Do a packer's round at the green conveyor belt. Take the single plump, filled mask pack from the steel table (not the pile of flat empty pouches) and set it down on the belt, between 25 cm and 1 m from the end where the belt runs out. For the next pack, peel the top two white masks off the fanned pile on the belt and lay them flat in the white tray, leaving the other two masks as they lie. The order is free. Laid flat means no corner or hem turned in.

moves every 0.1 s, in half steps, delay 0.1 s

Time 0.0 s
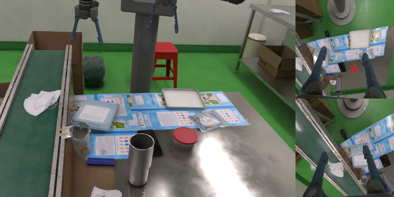C531 R441626578500600500599500484124e377575630 L531604583500600500599500484124e613554590

hold
L505508495500494500500
L516518486501484498500
L530536471501470496500
L544554458502454494500
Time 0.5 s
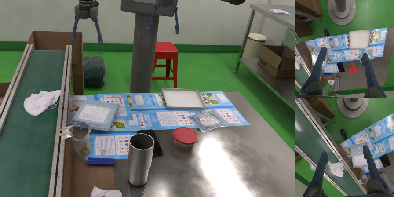C531 R441626578500600500599500484124e377575630 L535608580501600500600499496124e615556591

L558570445502442494500
L566580438502432492500
L571584434500428492500
L571586432499428489500e525554517
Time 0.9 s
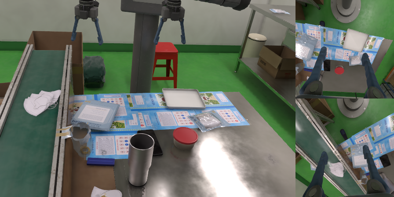C531 R441626578500600500599500484124e377575630 L546622569505600503593494536124e621563594

L571586432497428489500
L571586432497428489500
L571586432495426488500
L571586432495428488500
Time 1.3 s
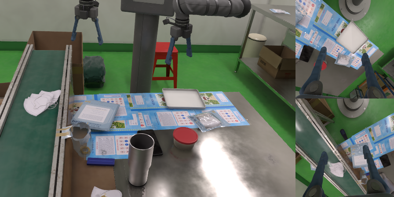C531 R441626578500600500599500484124e377575630 L557635559509599506572489569124e624572597

L571586432493428486500
L571586432493428486500
L571586432491428485500e486552505
L569586431489428487500e482544499
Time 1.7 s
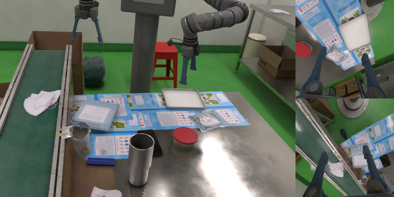C531 R441626578500600500599500484124e377575630 L570651547515599508534487593124e622580597

L569586433489428487500e476536496
L569586431488428484500e468524490
L569584431488430484500e458526485
L567582433488432484500
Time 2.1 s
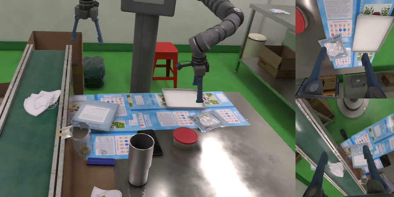C531 R441626578500600500599500484124e377575630 L584668534520597511484492598124e617586596

L559572439487440486500
L548560450488450489500e448524485
L532540465490468491500e464510489
L515520481493484496500
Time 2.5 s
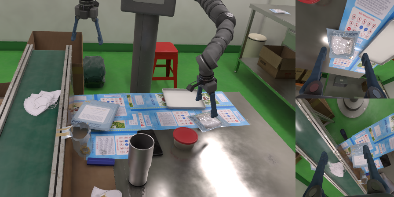C531 R441626578500600500599500484124e377575630 L592677527523597513457498590124e607590593

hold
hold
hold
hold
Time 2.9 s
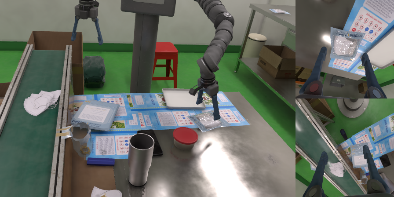C531 R441626578500600500599500484124e377575630 L593678526523597511456500590124e607590592

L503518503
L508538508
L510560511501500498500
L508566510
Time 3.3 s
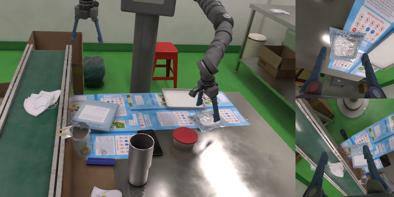C531 R441626578500600500599500484124e377575630 L594684527523597511456500590124e606593593

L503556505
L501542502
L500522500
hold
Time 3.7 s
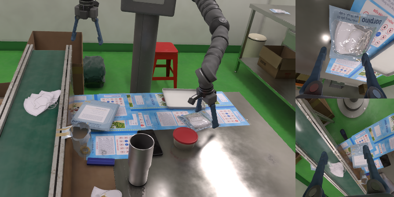C531 R441626578500600500599500484124e377575630 L594692527524596512456500590124e602597594

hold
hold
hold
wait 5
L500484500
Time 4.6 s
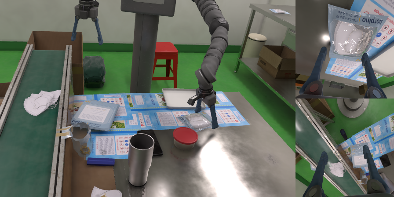C531 R441626578500600500599500484124e377575630 L594692527524596511456500590124e602598594

L500464500
L494440498
L485428500
L459438498
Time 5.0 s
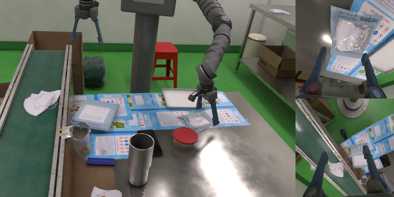C531 R441626578500600500599500484124e377575630 L593684527524597511456501590124e607593593

L436466498
L429510496501500502500
L441544497
L468560498
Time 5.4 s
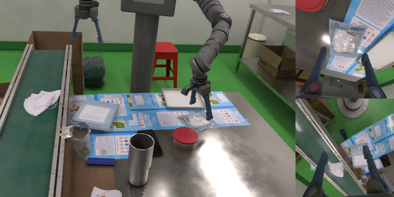C531 R441626578500600500599500484124e377575630 L583682527523597511456500590124e601592591

L484560500
L496546499
L498534499
L500518500
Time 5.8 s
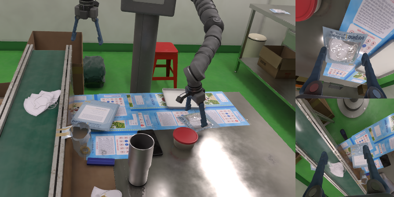C531 R441626578500600500599500484124e377575630 L581692527523597512456500590124e594597591

hold
hold
hold
L500500500500500500460
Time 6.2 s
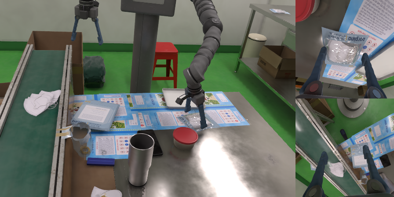C531 R441626578500600500599500484124e377575630 L581692527523597511456500590124e594598591

L500500500500500500460
L500500500500500500460
L500498500500500500460
L500498500500500500460
L500500500500500500490
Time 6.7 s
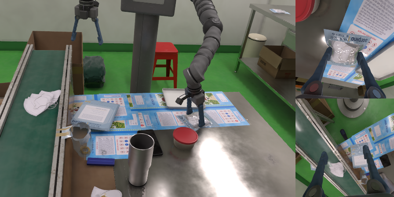C531 R441626578500600500599500484124e377575630 L581692527523597511456500590078e594598591

L500500500500500500490
L500502500500500500490
L500500500500500500490
L500500500500500500490
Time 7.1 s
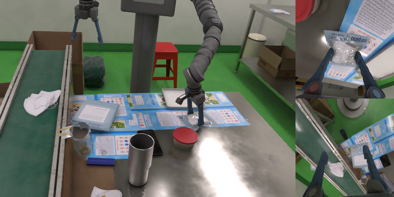C531 R441626578500600500599500484124e377575630 L581692527523597511456500590071e594598591

L500500500500500500490
L500500500500500500490
L500500500500500500490
L500500500500500500490
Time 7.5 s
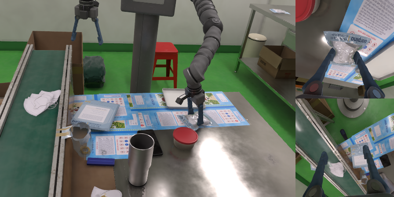C531 R441626578500600500599500484124e377575630 L581692527523597511456500590065e594598591

L500500500500500500490
L500502500500500500490
L500502500500500500490
L500502500500500500490
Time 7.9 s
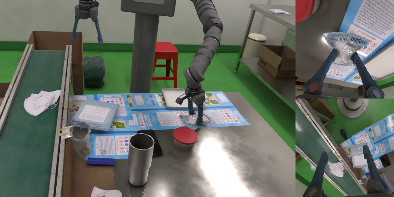C531 R441626578500600500599500484124e377575630 L581692526523597511456500590047e594598591

hold
L500500500500500500497
hold
hold
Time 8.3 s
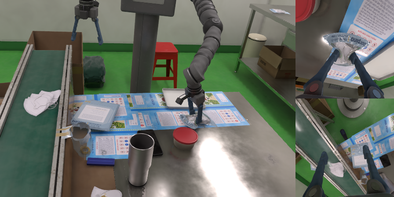C531 R441626578500600500599500484124e377575630 L581692526523597511456500590036e594597591

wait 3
L500500500
hold
L500498500
hold
hold
L500496500
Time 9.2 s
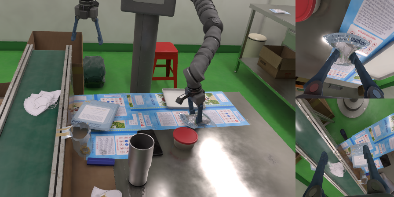C531 R441626578500600500599500484124e377575630 L581691526523597511456500590036e595597591

L498482499
L495464497
L491442496e518476494
L489428493
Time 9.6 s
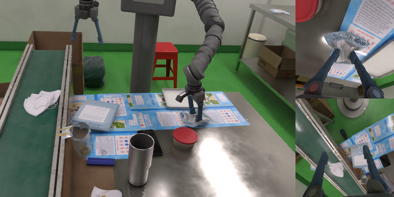C531 R441626578500600500599500484124e377575630 L580686526523597511456500590035e597595591

L489426495
L489432495
L494458498
L496480499
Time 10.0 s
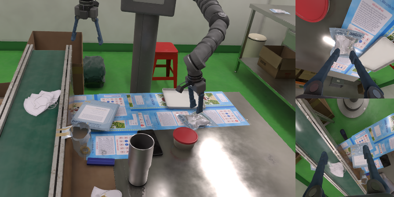C531 R441626578500600500599500484124e377575630 L578674525523597510456501590035e600589590

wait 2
L500500500500500500540
L500500500500500500540
L500500500500500500540
L500500500500500500540
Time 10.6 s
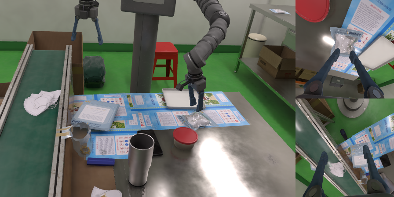C531 R441626578500600500599500484124e377575630 L578674525523597511456500590035e600589589

L500500500500500500540
L500500500500500500540
L500500500500500500540
L500500500500500500540
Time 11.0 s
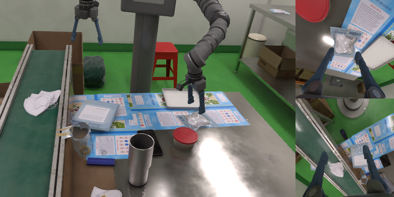C531 R441626578500600500599500484124e377575630 L578674525523597511456500590076e600589589

L500500500500500500540
hold
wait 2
L502506501
L505522505
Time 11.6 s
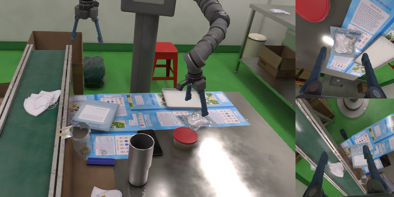C531 R441626578500600500599500484124e377575630 L578674525523597511456500590124e600589589

L508540508
L509560513
L510570511
L508570508
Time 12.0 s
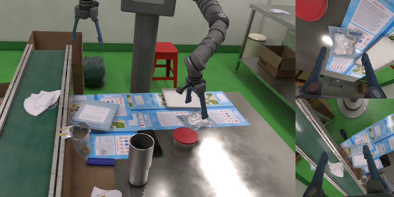C531 R441626578500600500599500484124e377575630 L579681527523597511456500590124e599593591

L505562505500500500500
L503548503
L500532500
L500518500
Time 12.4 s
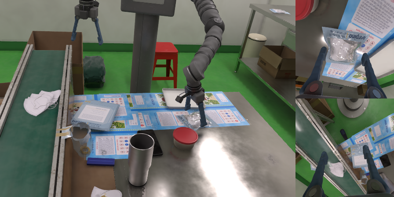C531 R441626578500600500599500484124e377575630 L580692528523597512456499590124e595598592

hold
hold
hold
L500500500500500500460
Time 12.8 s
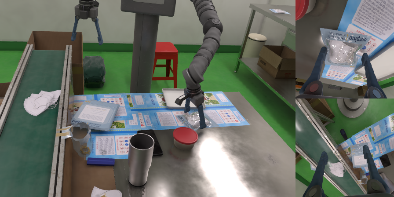C531 R441626578500600500599500484124e377575630 L580693528523597511456500590124e595599592

L500500500500500500460
L500500500500500500460
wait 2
L500500500500500500460
L500500500500500500490
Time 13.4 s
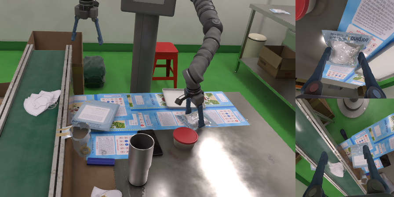C531 R441626578500600500599500484124e377575630 L580693528523597511456500590077e595599592

L500500500500500500490
L501500498500500500490
L500500500500500500490
L500500500500500500490
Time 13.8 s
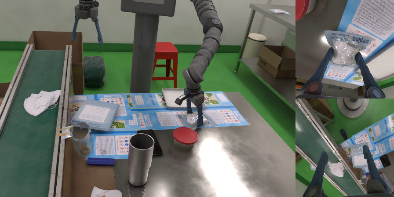C531 R441626578500600500599500484124e377575630 L580693528523597511456500590076e594599592

L500500500500500500490
L500500500500500500490
L500500500500500500490
L500500500500500500490
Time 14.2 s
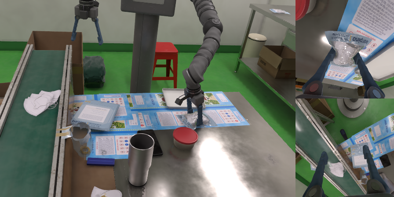C531 R441626578500600500599500484124e377575630 L580693528523597511456500590067e595599592

L500500500500500500490
L500500500500500500490
L500500500500500500490
L500500500500500500490
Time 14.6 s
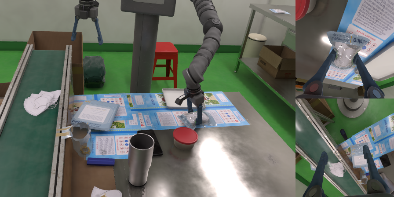C531 R441626578500600500599500484124e377575630 L580693528523597511456500590057e595599592

L500500500500500500490
L500500500500500500490
L500500500500500500490
L500500500500500500490
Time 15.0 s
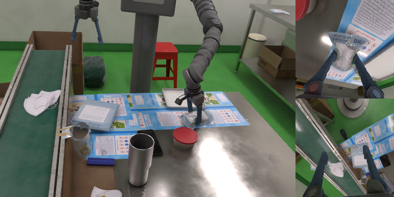C531 R441626578500600500599500484124e377575630 L580693528523597511456500590046e595599592

L500500500500500500490
L500500500500500500490
L500500500500500500490
hold
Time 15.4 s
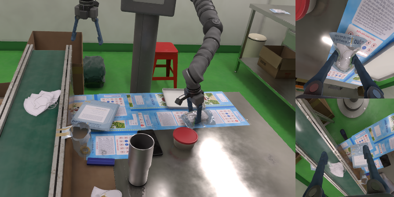C531 R441626578500600500599500484124e377575630 L580693528523597511456500590034e595599592

hold
L500500500500500500490
L500500500500500500490
hold
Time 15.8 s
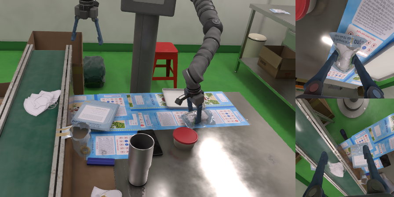C531 R441626578500600500599500484124e377575630 L580693528523597511456500590026e595599592

hold
hold
L500502500
hold
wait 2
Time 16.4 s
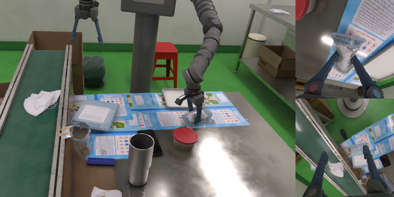C531 R441626578500600500599500484124e377575630 L580693528523597511456500590027e594599592

hold
hold
L500502500
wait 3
L498484499
L495464497
L491440496
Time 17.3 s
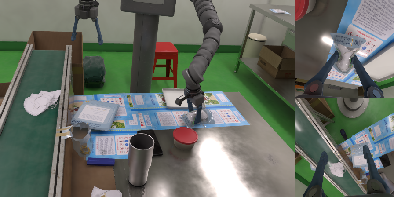C531 R441626578500600500599500484124e377575630 L580692528523597511456500590027e595598592

L489426495
L489424495
L491432496
L495456497
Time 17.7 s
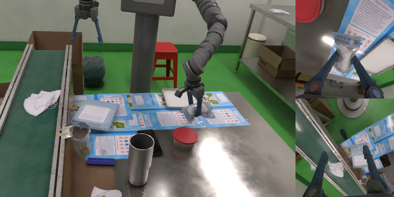C531 R441626578500600500599500484124e377575630 L578680527523597511456501590027e600591590

hold
hold
hold
L487484503500492500500
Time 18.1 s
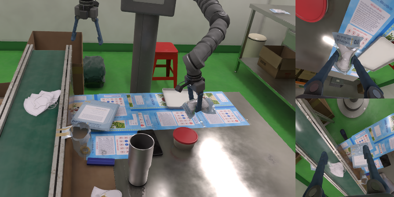C531 R441626578500600500599500484124e377575630 L578676526523597511456500590027e600589590

L476464506500484500500
L456432511500472500500e494476490
L440410517502462501500
L422396521502452501500
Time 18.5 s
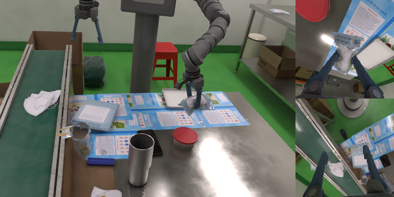C531 R441626578500600500599500484124e377575630 L573669527522597513446500584027e600585588

L409390526502444499500
L397402529502436499500
R502500499 L391418532502430499500
R514500495497492497500 L384446534500426500500
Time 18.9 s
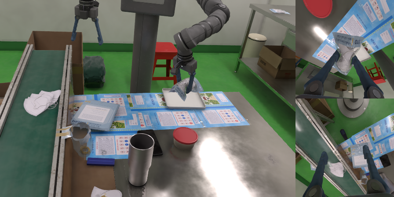C531 R441626578500600500599500484124e377575630 L557651532516597520420500561027e594578585

R528498489491482494500 L382468533500426500500
R550498482483466487500 L382486533502426501500
R569496474475454483500 L382496533502424501500
R586496471468444481500 L382500533502424501500e455522499
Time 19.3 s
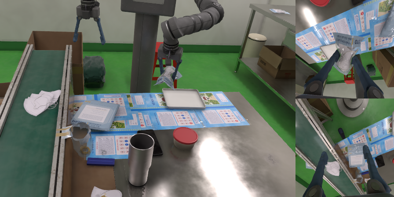C531 R447626576505600494600495497124e378579629 L536645537505597525402500520027e586581584

R593494466463440482500 L382500532500424500500e458524502
R598494465458438485500 L380500531500426500500
R598494463456438487500e533574492 L380500531500426500500
R601502460453440490500 L385500530499428502500e461532508
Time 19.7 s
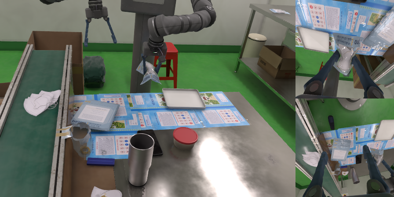C531 R463625570520595477593489535124e383589627 L515645543494597525403501474027e577586585

R603516454454444492500 L394500526499430502500
R594548448462456494500 L412500523499442502500
R582574447474472497500 L431500517500456500500e476514504
R558582453484486498500 L460500510500474500500e487502501
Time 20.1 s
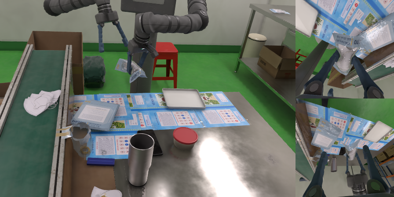C531 R480629562534587464576497565124e393605625 L497645547484597521421501439027e571590586

R541572463
R524556473
R517542482
R509526490
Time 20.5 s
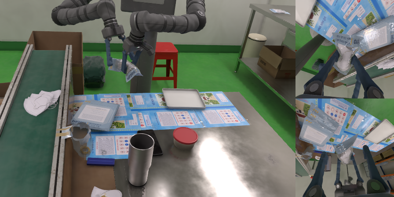C531 R487641555536585461573500568124e399613626 L493645548483597520426501433027e571590586

hold
R501504498
hold
hold
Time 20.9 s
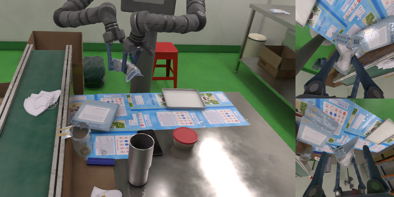C531 R488644554536585461574500567124e400614626 L493645548483597520426500433027e571590586

R500500500500500500460
R500500500500500500460
R500500500500500500460
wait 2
R500500500500500500460
R500500500500500500460
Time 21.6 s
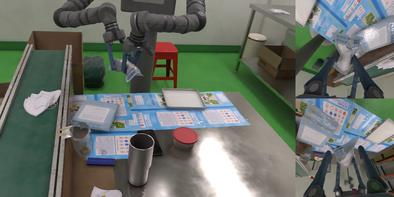C531 R488644554536585461574500567084e400614626 L493645548483597520426500433027e571590586

R500500500500500500460
R500500500500500500460
hold
R500500500500500500460
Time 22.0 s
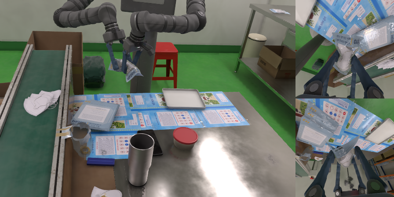C531 R488644554536585461574500567046e400614626 L493645548483597520426500433027e571590586

R500500500500500500490
R500500500500500500490
R500500500500500500490
R500500500500500500490
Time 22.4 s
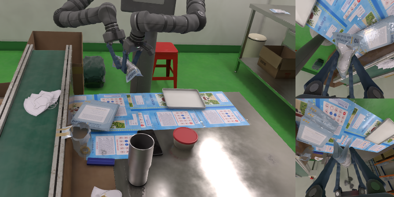C531 R488644554536585461574500567029e400614626 L493645548483597520426500433027e571590586

hold
hold
hold
hold
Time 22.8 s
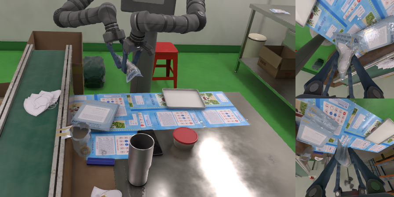C531 R488644554536585461574500567024e400614626 L493645548483597520426500433027e571590586

hold
hold
R500502500
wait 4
L500500500500500500540
L500500500500500500540
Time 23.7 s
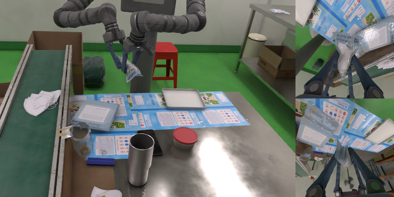C531 R488644554536585461574500567024e400614626 L493645548483597520426500433027e571590586

L500500500500500500540
L500500500500500500540
L500500500500500500540
L500500500500500500540
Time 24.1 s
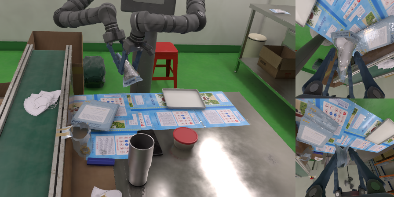C531 R488644554536585461574500567024e400614626 L493645548483597520426500433067e571590586

L500500500500500500540
L500500500500500500531
hold
hold
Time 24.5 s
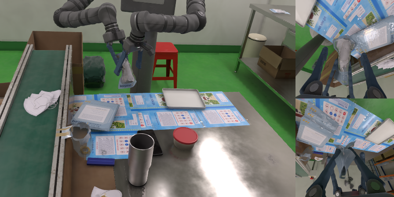C531 R488644554536585461574500567024e400614626 L493645548483597520426500433124e571590586

hold
hold
hold
L509490490
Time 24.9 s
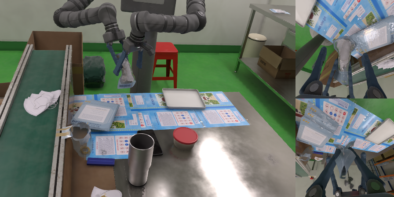C531 R488644554536585461574500567024e400614626 L493645548483597520426500433124e571590586

L523478475
R487500503500502500500 L549462455
R465498507500506500500 L575452443
R431498511500512500500 L602452442
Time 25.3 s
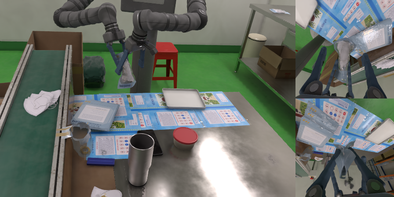C531 R487644555536585460574500567024e398613627 L499641543483597520426501433124e574585584

R400498518500518500500 L624460452
R375498519500524500500e422470577 L639474466
R360498524500526500500e417460590 L647482474
R351498523502528501500e417450596 L650488481
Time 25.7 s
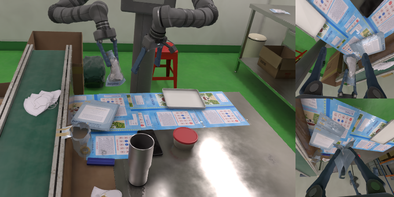C531 R469644557531585456581500558024e385609640 L520634535482597519426500433124e590580585

R349500525502528501500 L649490483
R349500525500528500500 L649492485
R349502525500528500500 L651492485e586486528
R347504524499528502500 L651492485
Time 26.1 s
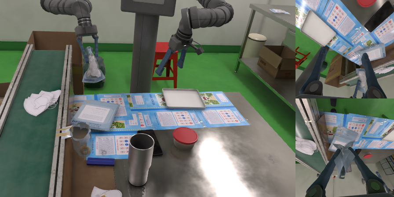C531 R443644562523585452590500543024e371596657 L547632533482597519426500433124e607577589

R347504524501528502500 L651492483
R347504524500528500500 L649490483
R349504525500526500500 L649490483
R351514525500526500500 L649490485
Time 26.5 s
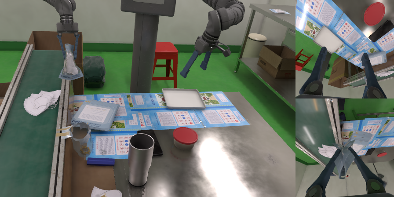C531 R413645566514585449597500525024e363576672 L577630529482596519426500433124e619573594

R355528524499526502500 L649492485
R379558522500522500500 L649492483
R409586516500516500500 L649492483
R446596511500510500500 L647492484
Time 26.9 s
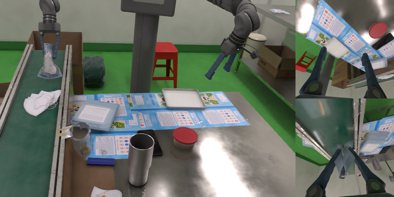C531 R392651570507585448599500513024e362563676 L600629527482596520426500433124e625568597

R474588506 L640492485
R493566502 L621492486
R499552502 L596494488
R500532500 L558496492
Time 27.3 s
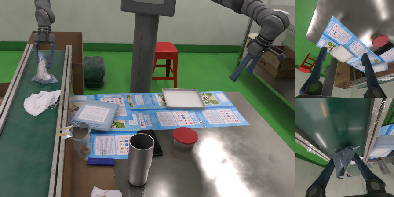C531 R387666571506585447599500510024e362571675 L625628525481596520426500433124e620564594

R500518500 L528498495
hold
hold
hold
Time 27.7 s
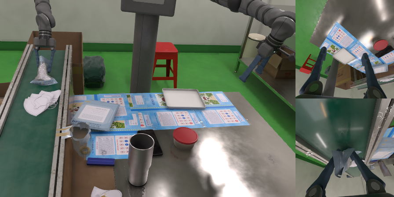C531 R387669571505585447599500510024e362573675 L629627524482596520426500433124e616563591

hold
hold
hold
hold
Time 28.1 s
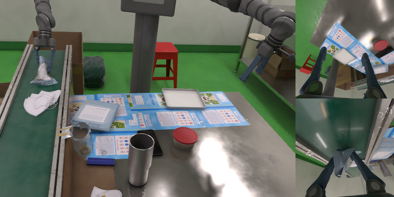C531 R387669571505585447599500510024e362573675 L629627524483597520426500433124e616563591

L498500499
hold
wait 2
R500500500502500501540
R500500500502500501540
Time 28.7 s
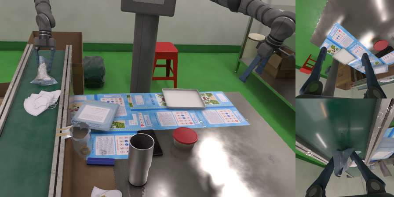C531 R387669571505585447599500510024e362573675 L629627524483597520426500433124e616563591

R501500498500500500540
R500500500500500500540
R500500500500500500540
R500500500500500500540
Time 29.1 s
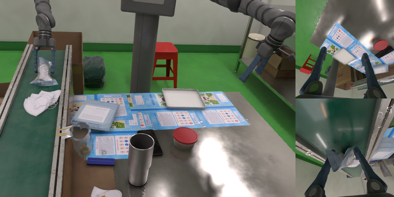C531 R387669571505585448600500510064e363573675 L629627524483597520426500433124e616563591

R500500500500500500540
R500500500500500500540
R500500500500500500540
R500500500500500500534
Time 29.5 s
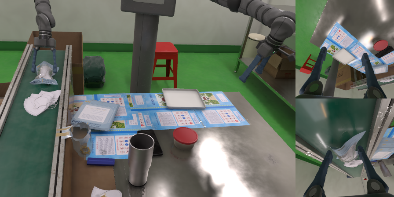C531 R387669571505585448599500510104e363573675 L629627524483597520426500433124e616563591

hold
hold
hold
hold
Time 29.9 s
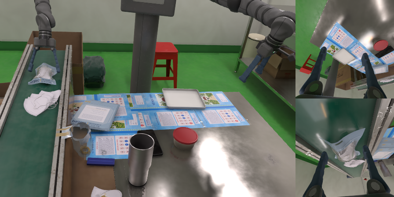C531 R387669571505585448600500510124e363573675 L629627524483597520426500433124e616563591

hold
hold
R500492500
R499470502
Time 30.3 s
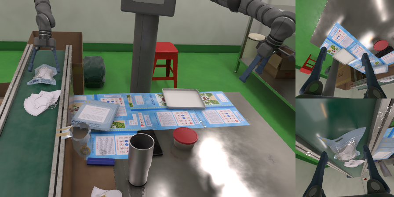C531 R387668571505585448600500510124e362573675 L629627524483597520426500433124e616563591

R499440504
R500404506
R501384502499494504500
R504388486498480516500
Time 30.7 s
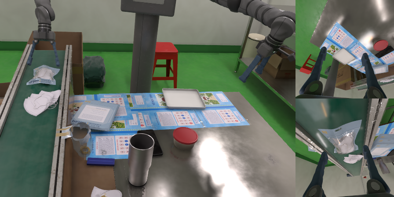C531 R387654571505585447599501510124e362560677 L629627524483597520426500433124e616563591

R507414467494464530500
R510452447494452540500
R510484437494446546500
R510502430494444548500
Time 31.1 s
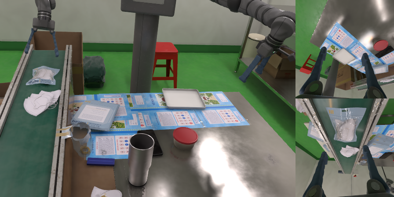C531 R388643564501584445591522535124e362565675 L629627524483597520426501433124e616563591

R510506430495444550500
R510506430495446552500
R512506431497446553500
R509508432499446553500
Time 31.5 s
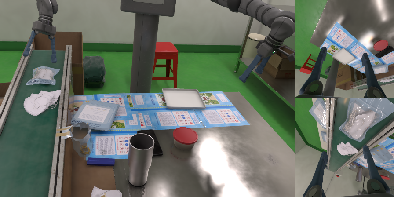C531 R390644551495581442563547561124e365584667 L629627524483597520426501433124e616563591

R509506432501446554500
R511506433502446554500
R511506433502448556500
R511506433504448557500
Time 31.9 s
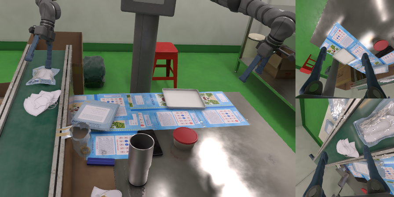C531 R392645540488579440522561576124e371594657 L629627524483597520426501433124e616563591

R511506433506450555500
R509506432508450556500
R509506434510450556500
R509506434510450556500
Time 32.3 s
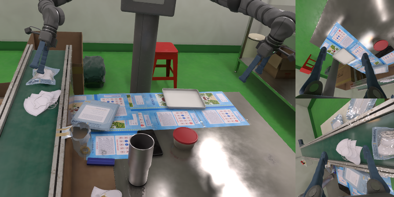C531 R394647528480577439476557579124e377600645 L629627524483597520426501433124e616563591

R511504435512452557500
R511506435514452557500
R511506435517452556500
R511506435518454556500
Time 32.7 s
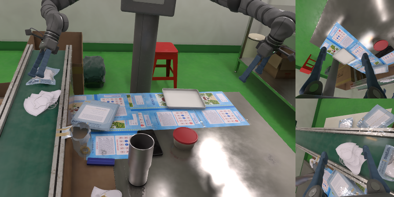C531 R396648516473574438437535570124e384601634 L629627524483597520426501433124e616563591

R508514436519456554500
R506542437518460550500
R499570446517468539500
R497584462510482523500
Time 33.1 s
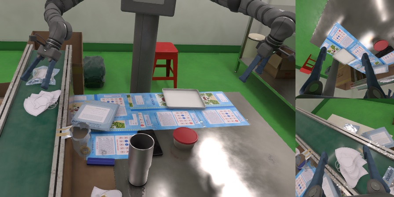C531 R397654505466572439415504553124e392602623 L629627524483597520426501433124e616563591

R495574478503492511500
R498546493
R498522499
hold
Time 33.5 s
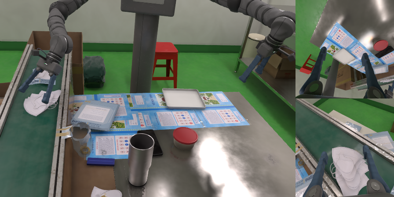C531 R396663502464571439413499550124e397604621 L629627524483597520426501433124e616563591

hold
hold
R500502500500500500460
R500506500499500498460
R501510498499502498460
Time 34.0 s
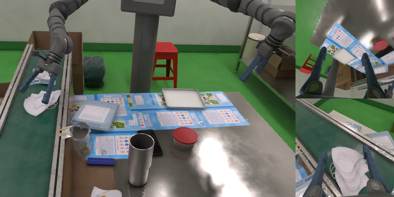C531 R396664502464571439413500550124e397605621 L629627524483597520426500433124e616563591

R501512498499502496500
R501514498499502496460
R501514498499502498460
R501514498498502499468
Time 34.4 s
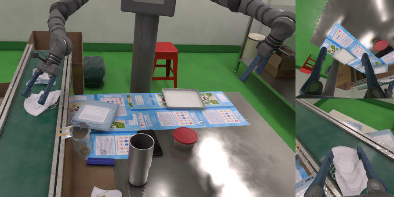C531 R396666502465571439414502551075e397605621 L629627524483597520426500433124e616563591

R501514498
R501514498
R500514500
R500514500
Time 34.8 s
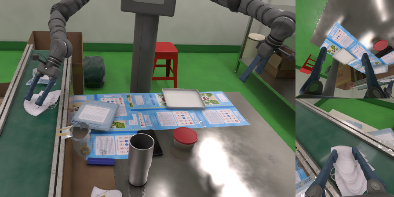C531 R396669501465571439414502552052e398606621 L629627524483597520426500433124e616563591

R500514500
R500512500
R501512498
R500512500
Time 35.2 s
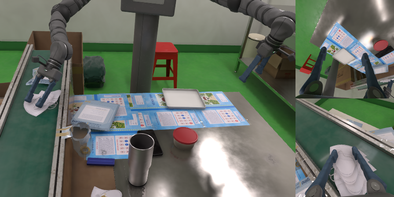C531 R396671501465571439414502552052e399607621 L629627524483597520426500433124e616563591

R500514500
R500500500
hold
hold
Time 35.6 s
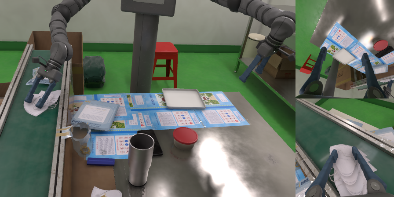C531 R396671501465571439414502552052e399607621 L629627524483597520426500433124e616563591

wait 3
R500502500
R499506502
R499508502
hold
R500508500
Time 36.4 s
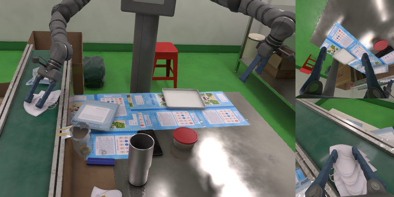C531 R396671501465570438414502552052e399607621 L629627524483597520426500433124e616563591

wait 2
R500508500501500498490
R500508500502500501490
R500508500502500501490
hold
R499508502500500500490
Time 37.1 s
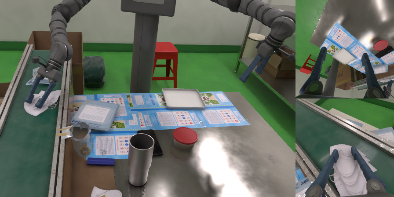C531 R396671501464571439414502552043e400607620 L629627524483597520426500433124e616563591

R499508502500500500490
R499508502500500500490
R501508502502500501490
R501508502502500499490
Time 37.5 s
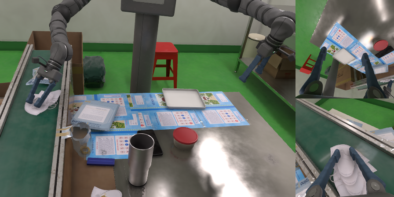C531 R396671501464570438414502552033e400607620 L629627524483597520426500433124e616563591

R502508501502500499490
R500508500500500500490
R502508501500500500490
R501508502500500500492
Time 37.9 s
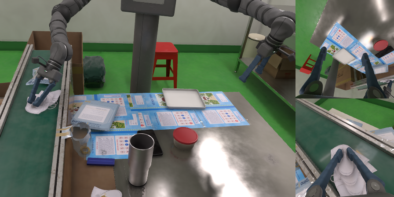C531 R396671501464570439414502552015e400607620 L629627524483597520426500433124e616563591

R499508502502500501493
hold
R501508502502500501495
hold
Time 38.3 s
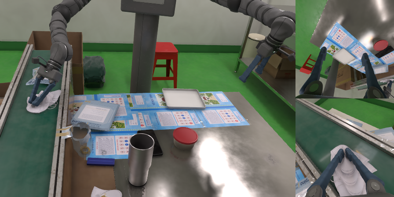C531 R396671501464571439414501552006e400607620 L629627524483597520426500433124e616563591

R501504502
R501492502
R503476505
R504452507
R504434507
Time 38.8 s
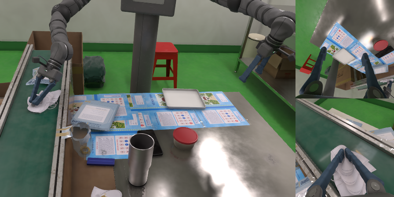C531 R397669502464571439414501552002e398606621 L629627524483597520426500433124e616563591

R504424507
R506426508502500501500
R504428507
R504440507
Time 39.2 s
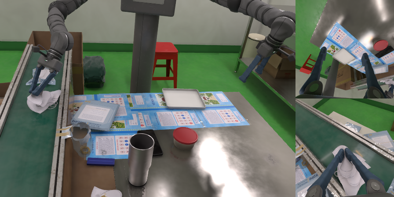C531 R398656503464571439414501552002e394602622 L629627524483597520426500433124e616563591

R501460504
hold
hold
hold
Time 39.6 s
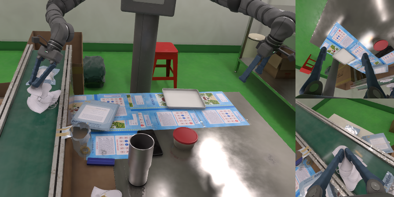C531 R398650504464571440414501552002e393601622 L629627524483597520426500433124e616563591

hold
hold
hold
hold
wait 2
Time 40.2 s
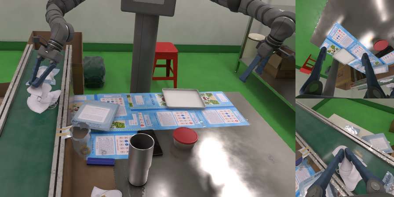C531 R398650504464571440414501552002e393601622 L629627524483597520426500433124e616563591

hold
hold
hold
hold
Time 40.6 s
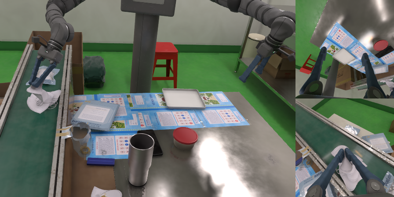C531 R398650504464571440414501552002e393601622 L629627524483597520426500433124e616563591

hold
hold
hold
hold
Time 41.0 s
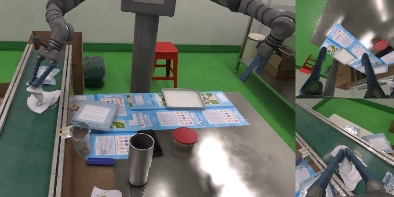C531 R398650504464571440414501552002e393601622 L629627524483597520426500433124e616563591

hold
R519494507500496500500
R542486515500492500500
R575476528499486502500
R598468536502482501500
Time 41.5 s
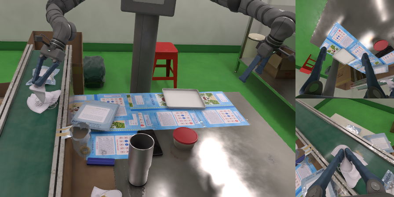C531 R406647507467571438412500547002e392601623 L629627524483597520426500433124e616563591

R615468542502478501500
R622470546502474501500
R627482552500474500500
R629492552500472500500
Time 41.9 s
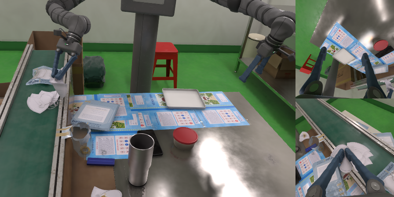C531 R425643515475571434406500535002e391602625 L629627524483597520426500433124e616563591

R629502554500474500500
R629508554502472501500
R628512556502474501500
R628514556501472498500
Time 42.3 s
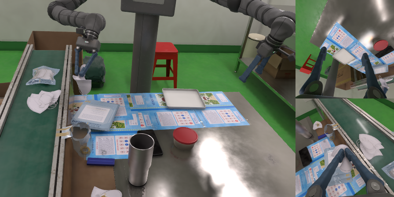C531 R447644524486571431402499519002e394606625 L629627524483597520426500433124e616563591

R628514556501474498500
R626512555500472500500
R628514556500472500500
R628514556500472500500
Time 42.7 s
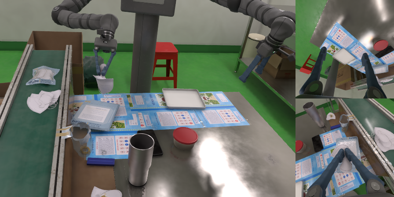C531 R470646534498571429400500503002e400611623 L629627524483597520426501433124e616563591

R626514557500474500500
R626512555500474500500
R626512557500472500500
R628514556502472499500
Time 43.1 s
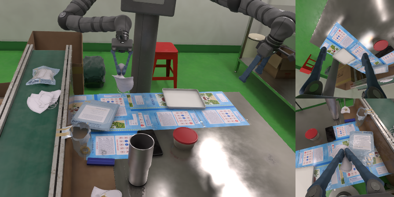C531 R492648545509571430401499487002e409616620 L629627524483597520426501433124e616563591

R628514558502472499500
R628514558501472498500
R628514558500472500500
R626512557500472500500
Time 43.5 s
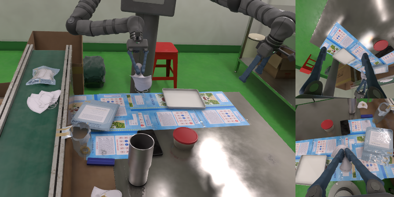C531 R515651555521571433405500470002e421621617 L629627524483597520426501433124e616563591

R628512558500474500500
R626512557501474498500
R628514558501472498500e583518492
R626514557500472500500
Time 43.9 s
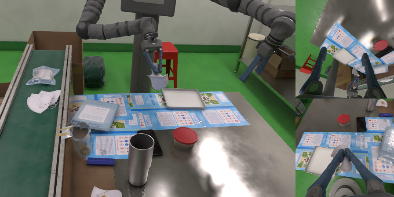C531 R537653565531571437410500455002e435624614 L629627524483597520426501433124e616563591

R626516557500472500500
R624520557500474500500
R614542548501476498500
R598568538501480498500
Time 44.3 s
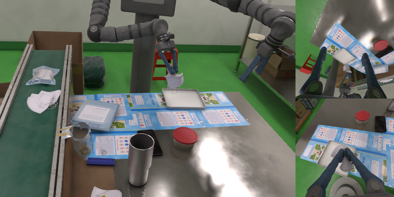C531 R559657575540571443418499442002e450626613 L629627524483597520426501433124e616563591

R565600519501486498500
R537618501
R521616485
R516600477
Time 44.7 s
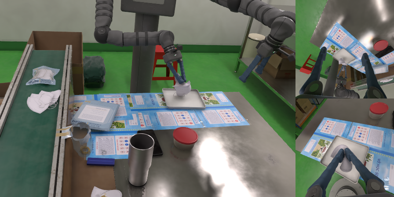C531 R568676576544571445422500437002e456628616 L629627524483597520426501433124e616563591

R516574477
R512556478
R511544482
R510538484
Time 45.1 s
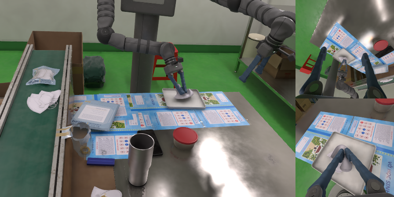C531 R571687573544571445422500437002e460629617 L629627524483597520426501433124e616563591

R507526489
hold
hold
hold
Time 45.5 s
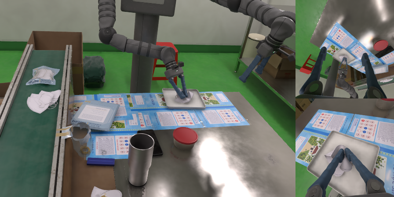C531 R572690571544571445422500437002e462629617 L629627524483597520426500433124e616563591

hold
hold
hold
hold
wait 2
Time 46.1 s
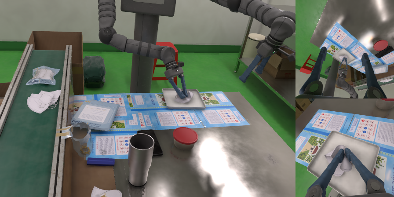C531 R572690571544571445422500437002e462629617 L629627524483597520426500433124e616563591

hold
hold
hold
hold
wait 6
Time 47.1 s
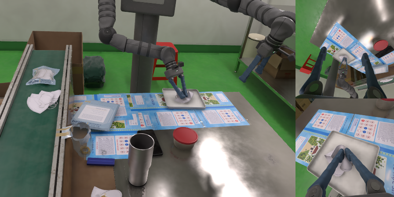C531 R572690571544571445422500437002e462629617 L629627524483597520426500433124e616563591

R500500500500500500540
R500500500500500500540
R500500500500500500540
R500500500500500500540
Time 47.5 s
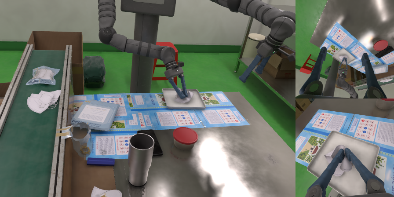C531 R572690571544571445422500437003e462629617 L629627524483597520426500433124e616563591

R500500500500500500540
R500500500500500500521
hold
hold
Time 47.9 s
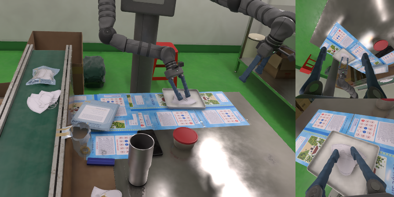C531 R572690571544571445422500437049e462629617 L629627524483597520426500433124e616563591

hold
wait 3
R500494500
R500480500
R498466499
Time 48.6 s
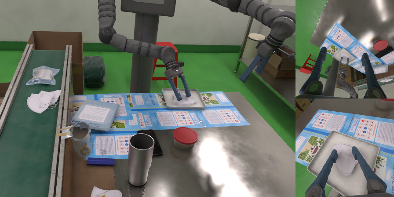C531 R572689571544571445422500437052e461628617 L629627524483597520426500433124e616563591

R498458501
R498464501
hold
hold
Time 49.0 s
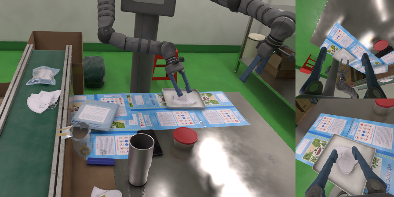C531 R572683572544571445422500437052e460627615 L629627524483597520426500433124e616563591

hold
R500500500
hold
R500486500
R500462500
R489430495500502500500
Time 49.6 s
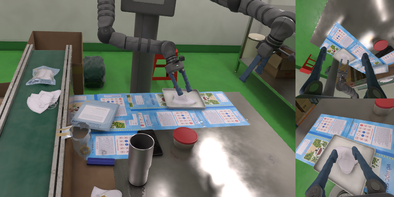C531 R572680572544571445422500437052e460627615 L629627524483597520426500433124e616563591

R473400491500506500500
R442392477500512500500
R408408466500518500500e437490490
R376438453499524502500
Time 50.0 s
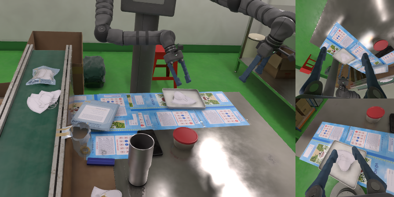C531 R563663569541571443419500442052e453624611 L629627524483597520426500433124e616563591

R359466447499528502500
R351482445499530502500
R350490442500530500500
R347494444500530500500
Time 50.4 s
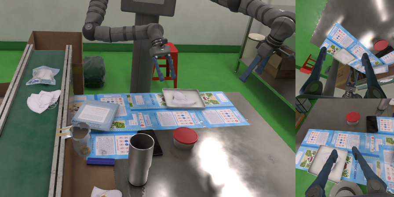C531 R538658559531571437410500456052e436623613 L629627524483597520426500433124e616563591

R348494442500530500500
R349494444499530502500
R349492444499530502500
R349492444499530502500
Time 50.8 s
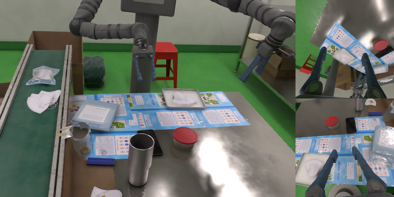C531 R511657549519571432404500473052e419619617 L629627524483597520426500433124e616563591

R349492444500530500500
R349492444498530499500
R349492444498530499500
R349492446499530502500
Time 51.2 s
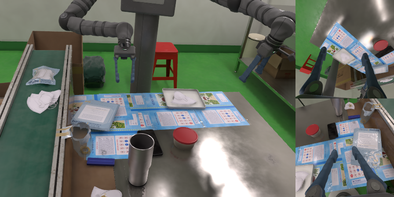C531 R485656539507571430400500491052e405614621 L629627524483597520426500433124e616563591

R349492444499530502500
R349492446500530500500
R349492446500530500500
R349492446500530500500
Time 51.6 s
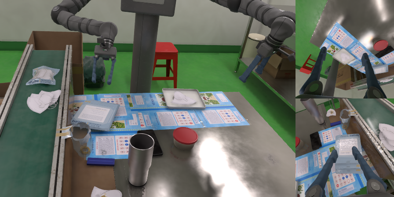C531 R455654528492571430401500511052e395608625 L629627524483597520426500433124e616563591

R351492447500530500500
R349492446499530502500
R349492446499530502500
R351494447500530500500
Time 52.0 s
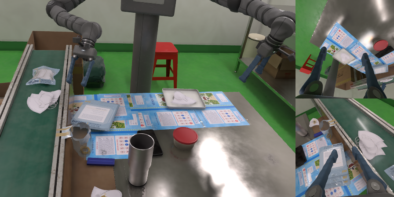C531 R428653518479571432404500529052e390603627 L629627524483597520426500433124e616563591

R351492447500530500500
R358510449498528499500
R374540451498524501500
R407566459499518502500
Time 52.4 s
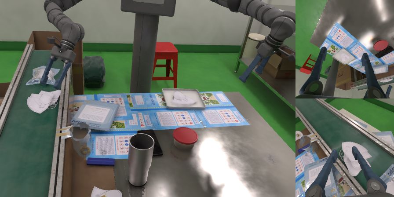C531 R406655510470571436410500543052e389600626 L629627524483597520426500433124e616563591

R445578471
R477564484
R493540494
hold
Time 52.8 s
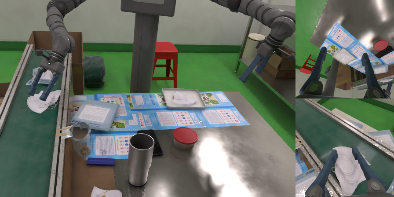C531 R399666506467571438412500547052e393603624 L629627524483597520426501433124e616563591

hold
hold
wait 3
R500504500499502498500
R499508502
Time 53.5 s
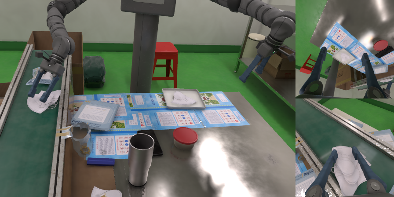C531 R399666506467570437412500547052e393604624 L629627524483597520426500433124e616563591

R498512501499504498500
R498512501499504498500
R498512501
R498512501
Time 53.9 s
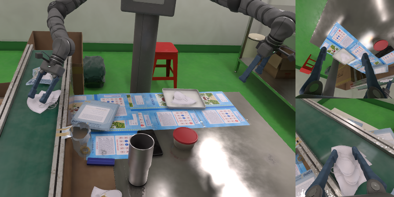C531 R399669506466570437413502549052e394605624 L629627524483597520426500433124e616563591

R500512500500502500500
R500512500
R500512500
R498512501
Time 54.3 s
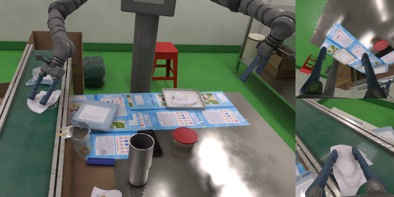C531 R399671506466570438413502550052e395606624 L629627524483597520426500433124e616563591

R500514500
R499516502
R500500500
hold
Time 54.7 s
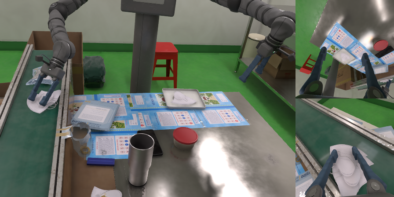C531 R399671506466570437413502550052e395606624 L629627524483597520426500433124e616563591

R500500500
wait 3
R499504502
R499508502
hold
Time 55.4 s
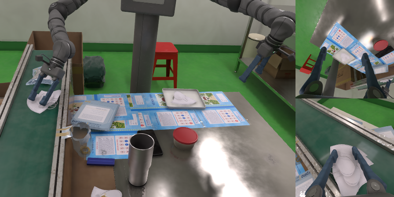C531 R399671506466570438413502550053e395606624 L629627524483597520426500433124e616563591

R500508500
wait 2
R499508502501500498490
R499508502501500498490
R499508502500500500490
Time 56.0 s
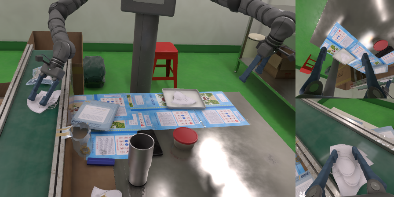C531 R399671506466570437413502550053e395606624 L629627524483597520426500433124e616563591

R500510500
hold
R500510500502500499490
R499510502502500499490
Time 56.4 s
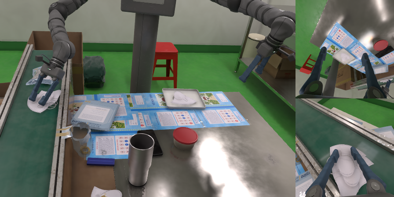C531 R398671506466570437413502550043e395606624 L629627524483597520426500433124e616563591

R499508502502500499490
R501508502500500500490
R502508501500500500490
R502508501500500500490
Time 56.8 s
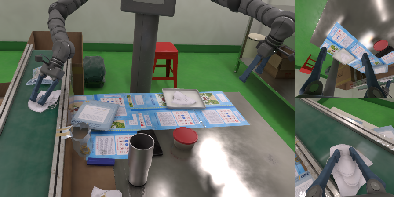C531 R398671506466570438413502550033e395606624 L629627524483597520426500433124e616563591

R502508501502500501490
R501508502502500501490
R501508502500500500490
R499506502501500498493
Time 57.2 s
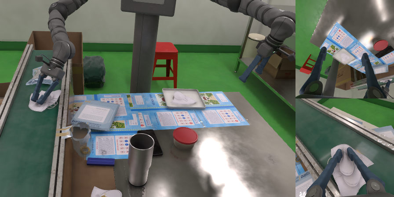C531 R399671506466570438413502550014e395606624 L629627524483597520426500433124e616563591

R499506502501500498493
hold
R500506500502500501495
hold
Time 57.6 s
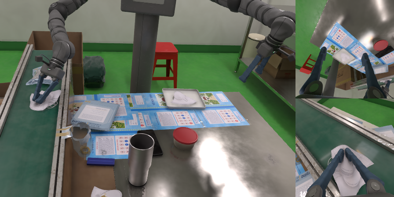C531 R398672506466570438413503550002e395606624 L629627524483597520426500433124e616563591

hold
hold
R503482505
R504458507
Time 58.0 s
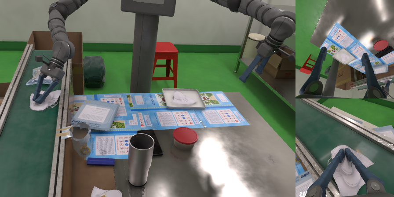C531 R399671506466571438413502550002e395606624 L629627524483597520426500433124e616563591

R506428510501500502500
R506410510
R506406510
R504418509501500502500
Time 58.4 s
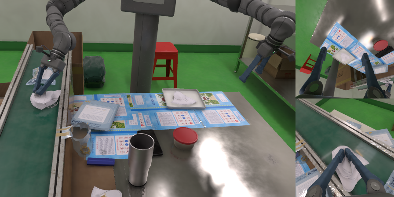C531 R400657508465571438413501550002e390601625 L629627524483597520426500433124e616563591

R502446507
hold
hold
hold
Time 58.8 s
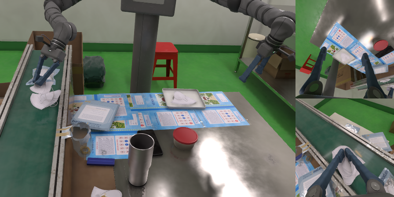C531 R400651509465571439413500550002e389599625 L629627524483597520426500433124e616563591

hold
hold
hold
hold
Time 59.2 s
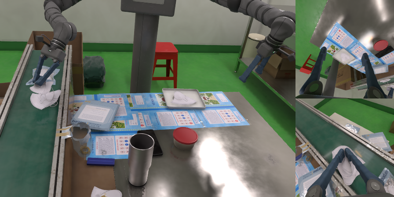C531 R400651509465571439413500550002e389599625 L629627524483597520426500433124e616563591

hold
hold
hold
R519492505500496500500
R542484513500492500500
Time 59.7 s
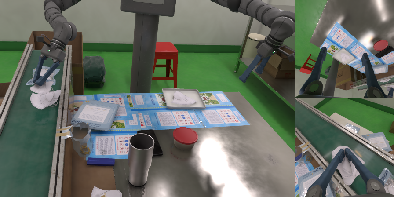C531 R400651509465571439413500550002e389599626 L629627524483597520426500433124e616563591

R575472523500486500500
R596466529500482500500
R613464535500478500500
R622468540502476501500
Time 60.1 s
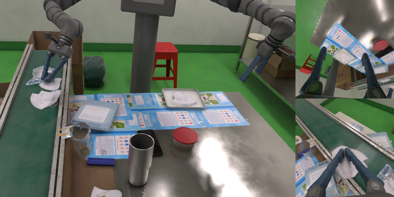C531 R413646513470570435409500542002e388599626 L629627524483597520426500433124e616563591

R627478543502474501500
R629490544502474501500
R631502546500474500500
R629508546500474500500
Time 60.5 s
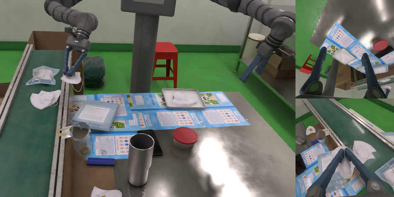C531 R438642522482571432403499525002e391601625 L629627524483597520426500433124e616563591

R628510548501472498500
R628512548501472498500
R630514548500472500500
R630514548500474500500
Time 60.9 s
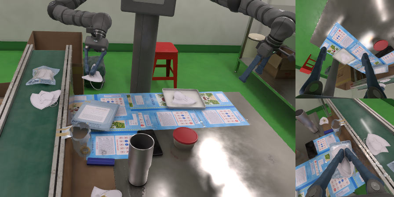C531 R458644530492571430401500511002e396606623 L629627524483597520426501433124e616563591

R628514548500474500500
R628512550501474498500
R628512550500474500500
R628512550500474500500
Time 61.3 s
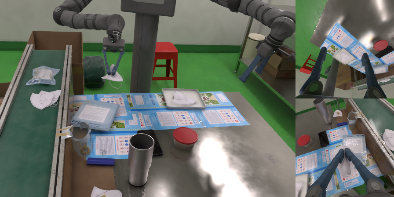C531 R483646540504570429400500493002e405611619 L629627524483597520426501433124e616563591

R630514550500472500500
R628514548501472498500
R630514548501472498500
R628514550502474499500
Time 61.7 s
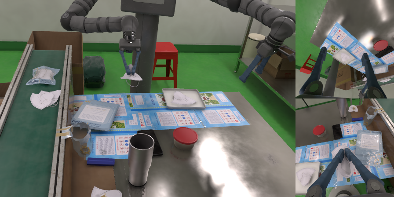C531 R503649547515570431402500479002e416616615 L629627524483597520426501433124e616563591

R628512550500474500500
R628512550500474500500
R630512550500472500500
R630512550500472500500
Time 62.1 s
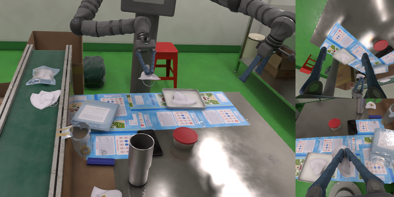C531 R526651556525571434407500464002e430619612 L629627524483597520426501433124e616563591

R630512550500472500500
R627514552501474498500
R627514552501474498500
R626518549501474498500
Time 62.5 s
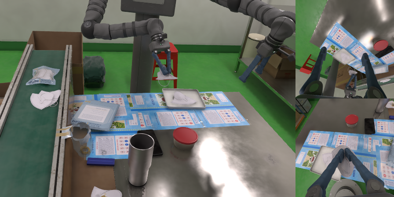C531 R549653565535571439414500450002e445620609 L629627524483597520426501433124e616563591

R617538543500474500500
R601564534501478498500
R570594516501486498500
R541614500
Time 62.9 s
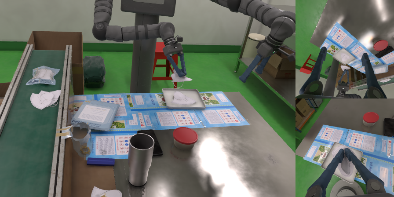C531 R570663573544571445422500438002e458621610 L629627524483597520426501433124e616563591

R522612485
R518596478
R516572477
R514556479
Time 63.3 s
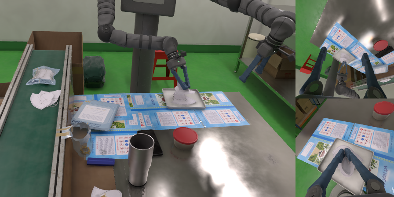C531 R574679570545571445422500437002e463624612 L629627524483597520426501433124e616563591

R511544482
R508538484
R507524489
hold
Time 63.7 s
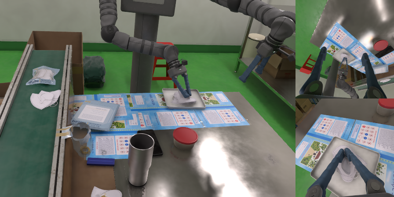C531 R576688567545571445423500437002e466625613 L629627524483597520426500433124e616563591

R501504498
hold
hold
hold
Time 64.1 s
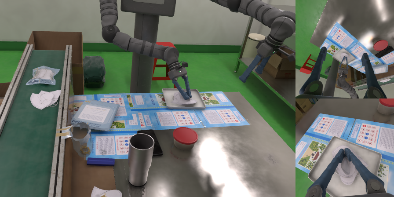C531 R576688567545571445423500437002e466625613 L629627524483597520426500433124e616563591

R500498500499500502540
R500498500499500502540
R500498500500500500540
R500500500500500500540
R500500500500500500540
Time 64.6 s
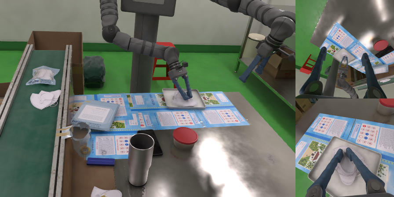C531 R576688567545571445423500437042e466624613 L629627524483597520426500433124e616563591

R500502500500500500538
hold
hold
hold
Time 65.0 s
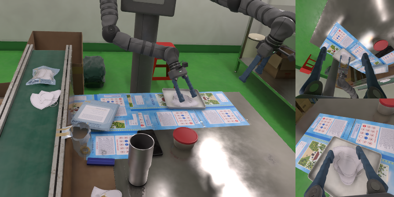C531 R576688567545571445423500437080e466624613 L629627524483597520426500433124e616563591

hold
R500488500
R499470502
R497442503
R494420509
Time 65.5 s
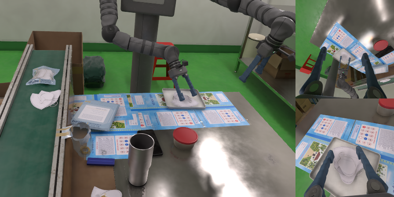C531 R576684567545571445423500437080e465624612 L629627524483597520426500433124e616563591

R486402515e475488485
R481396526
R473396534
R464402544
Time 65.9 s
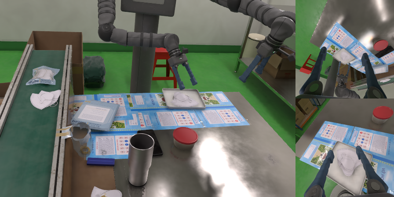C531 R573666571545571445423500437080e460621610 L629627524483597520426500433124e616563591

R458410551
R454416556
R459426553
R466440545
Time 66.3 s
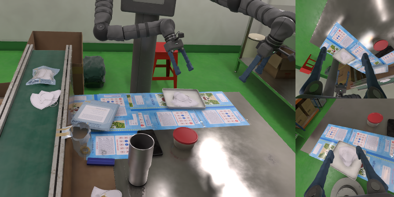C531 R565651580545570445423500437080e454621609 L629627524483597520426500433124e616563591

R475460531
hold
hold
hold
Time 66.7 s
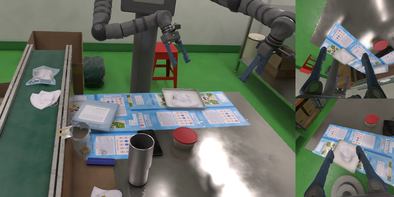C531 R562646584545571445423500437080e453621609 L629627524483597520426500433124e616563591

hold
hold
hold
hold
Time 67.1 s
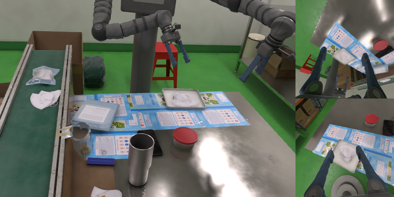C531 R562646584545571445422500437080e453621609 L629627524483597520426500433124e616563591

hold
hold
hold
hold
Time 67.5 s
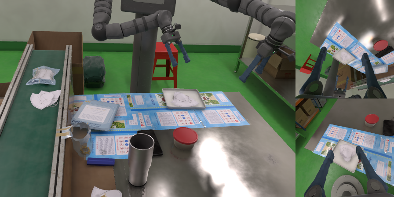C531 R562646584545571445422500437080e453621609 L629627524483597520426500433124e616563591

done
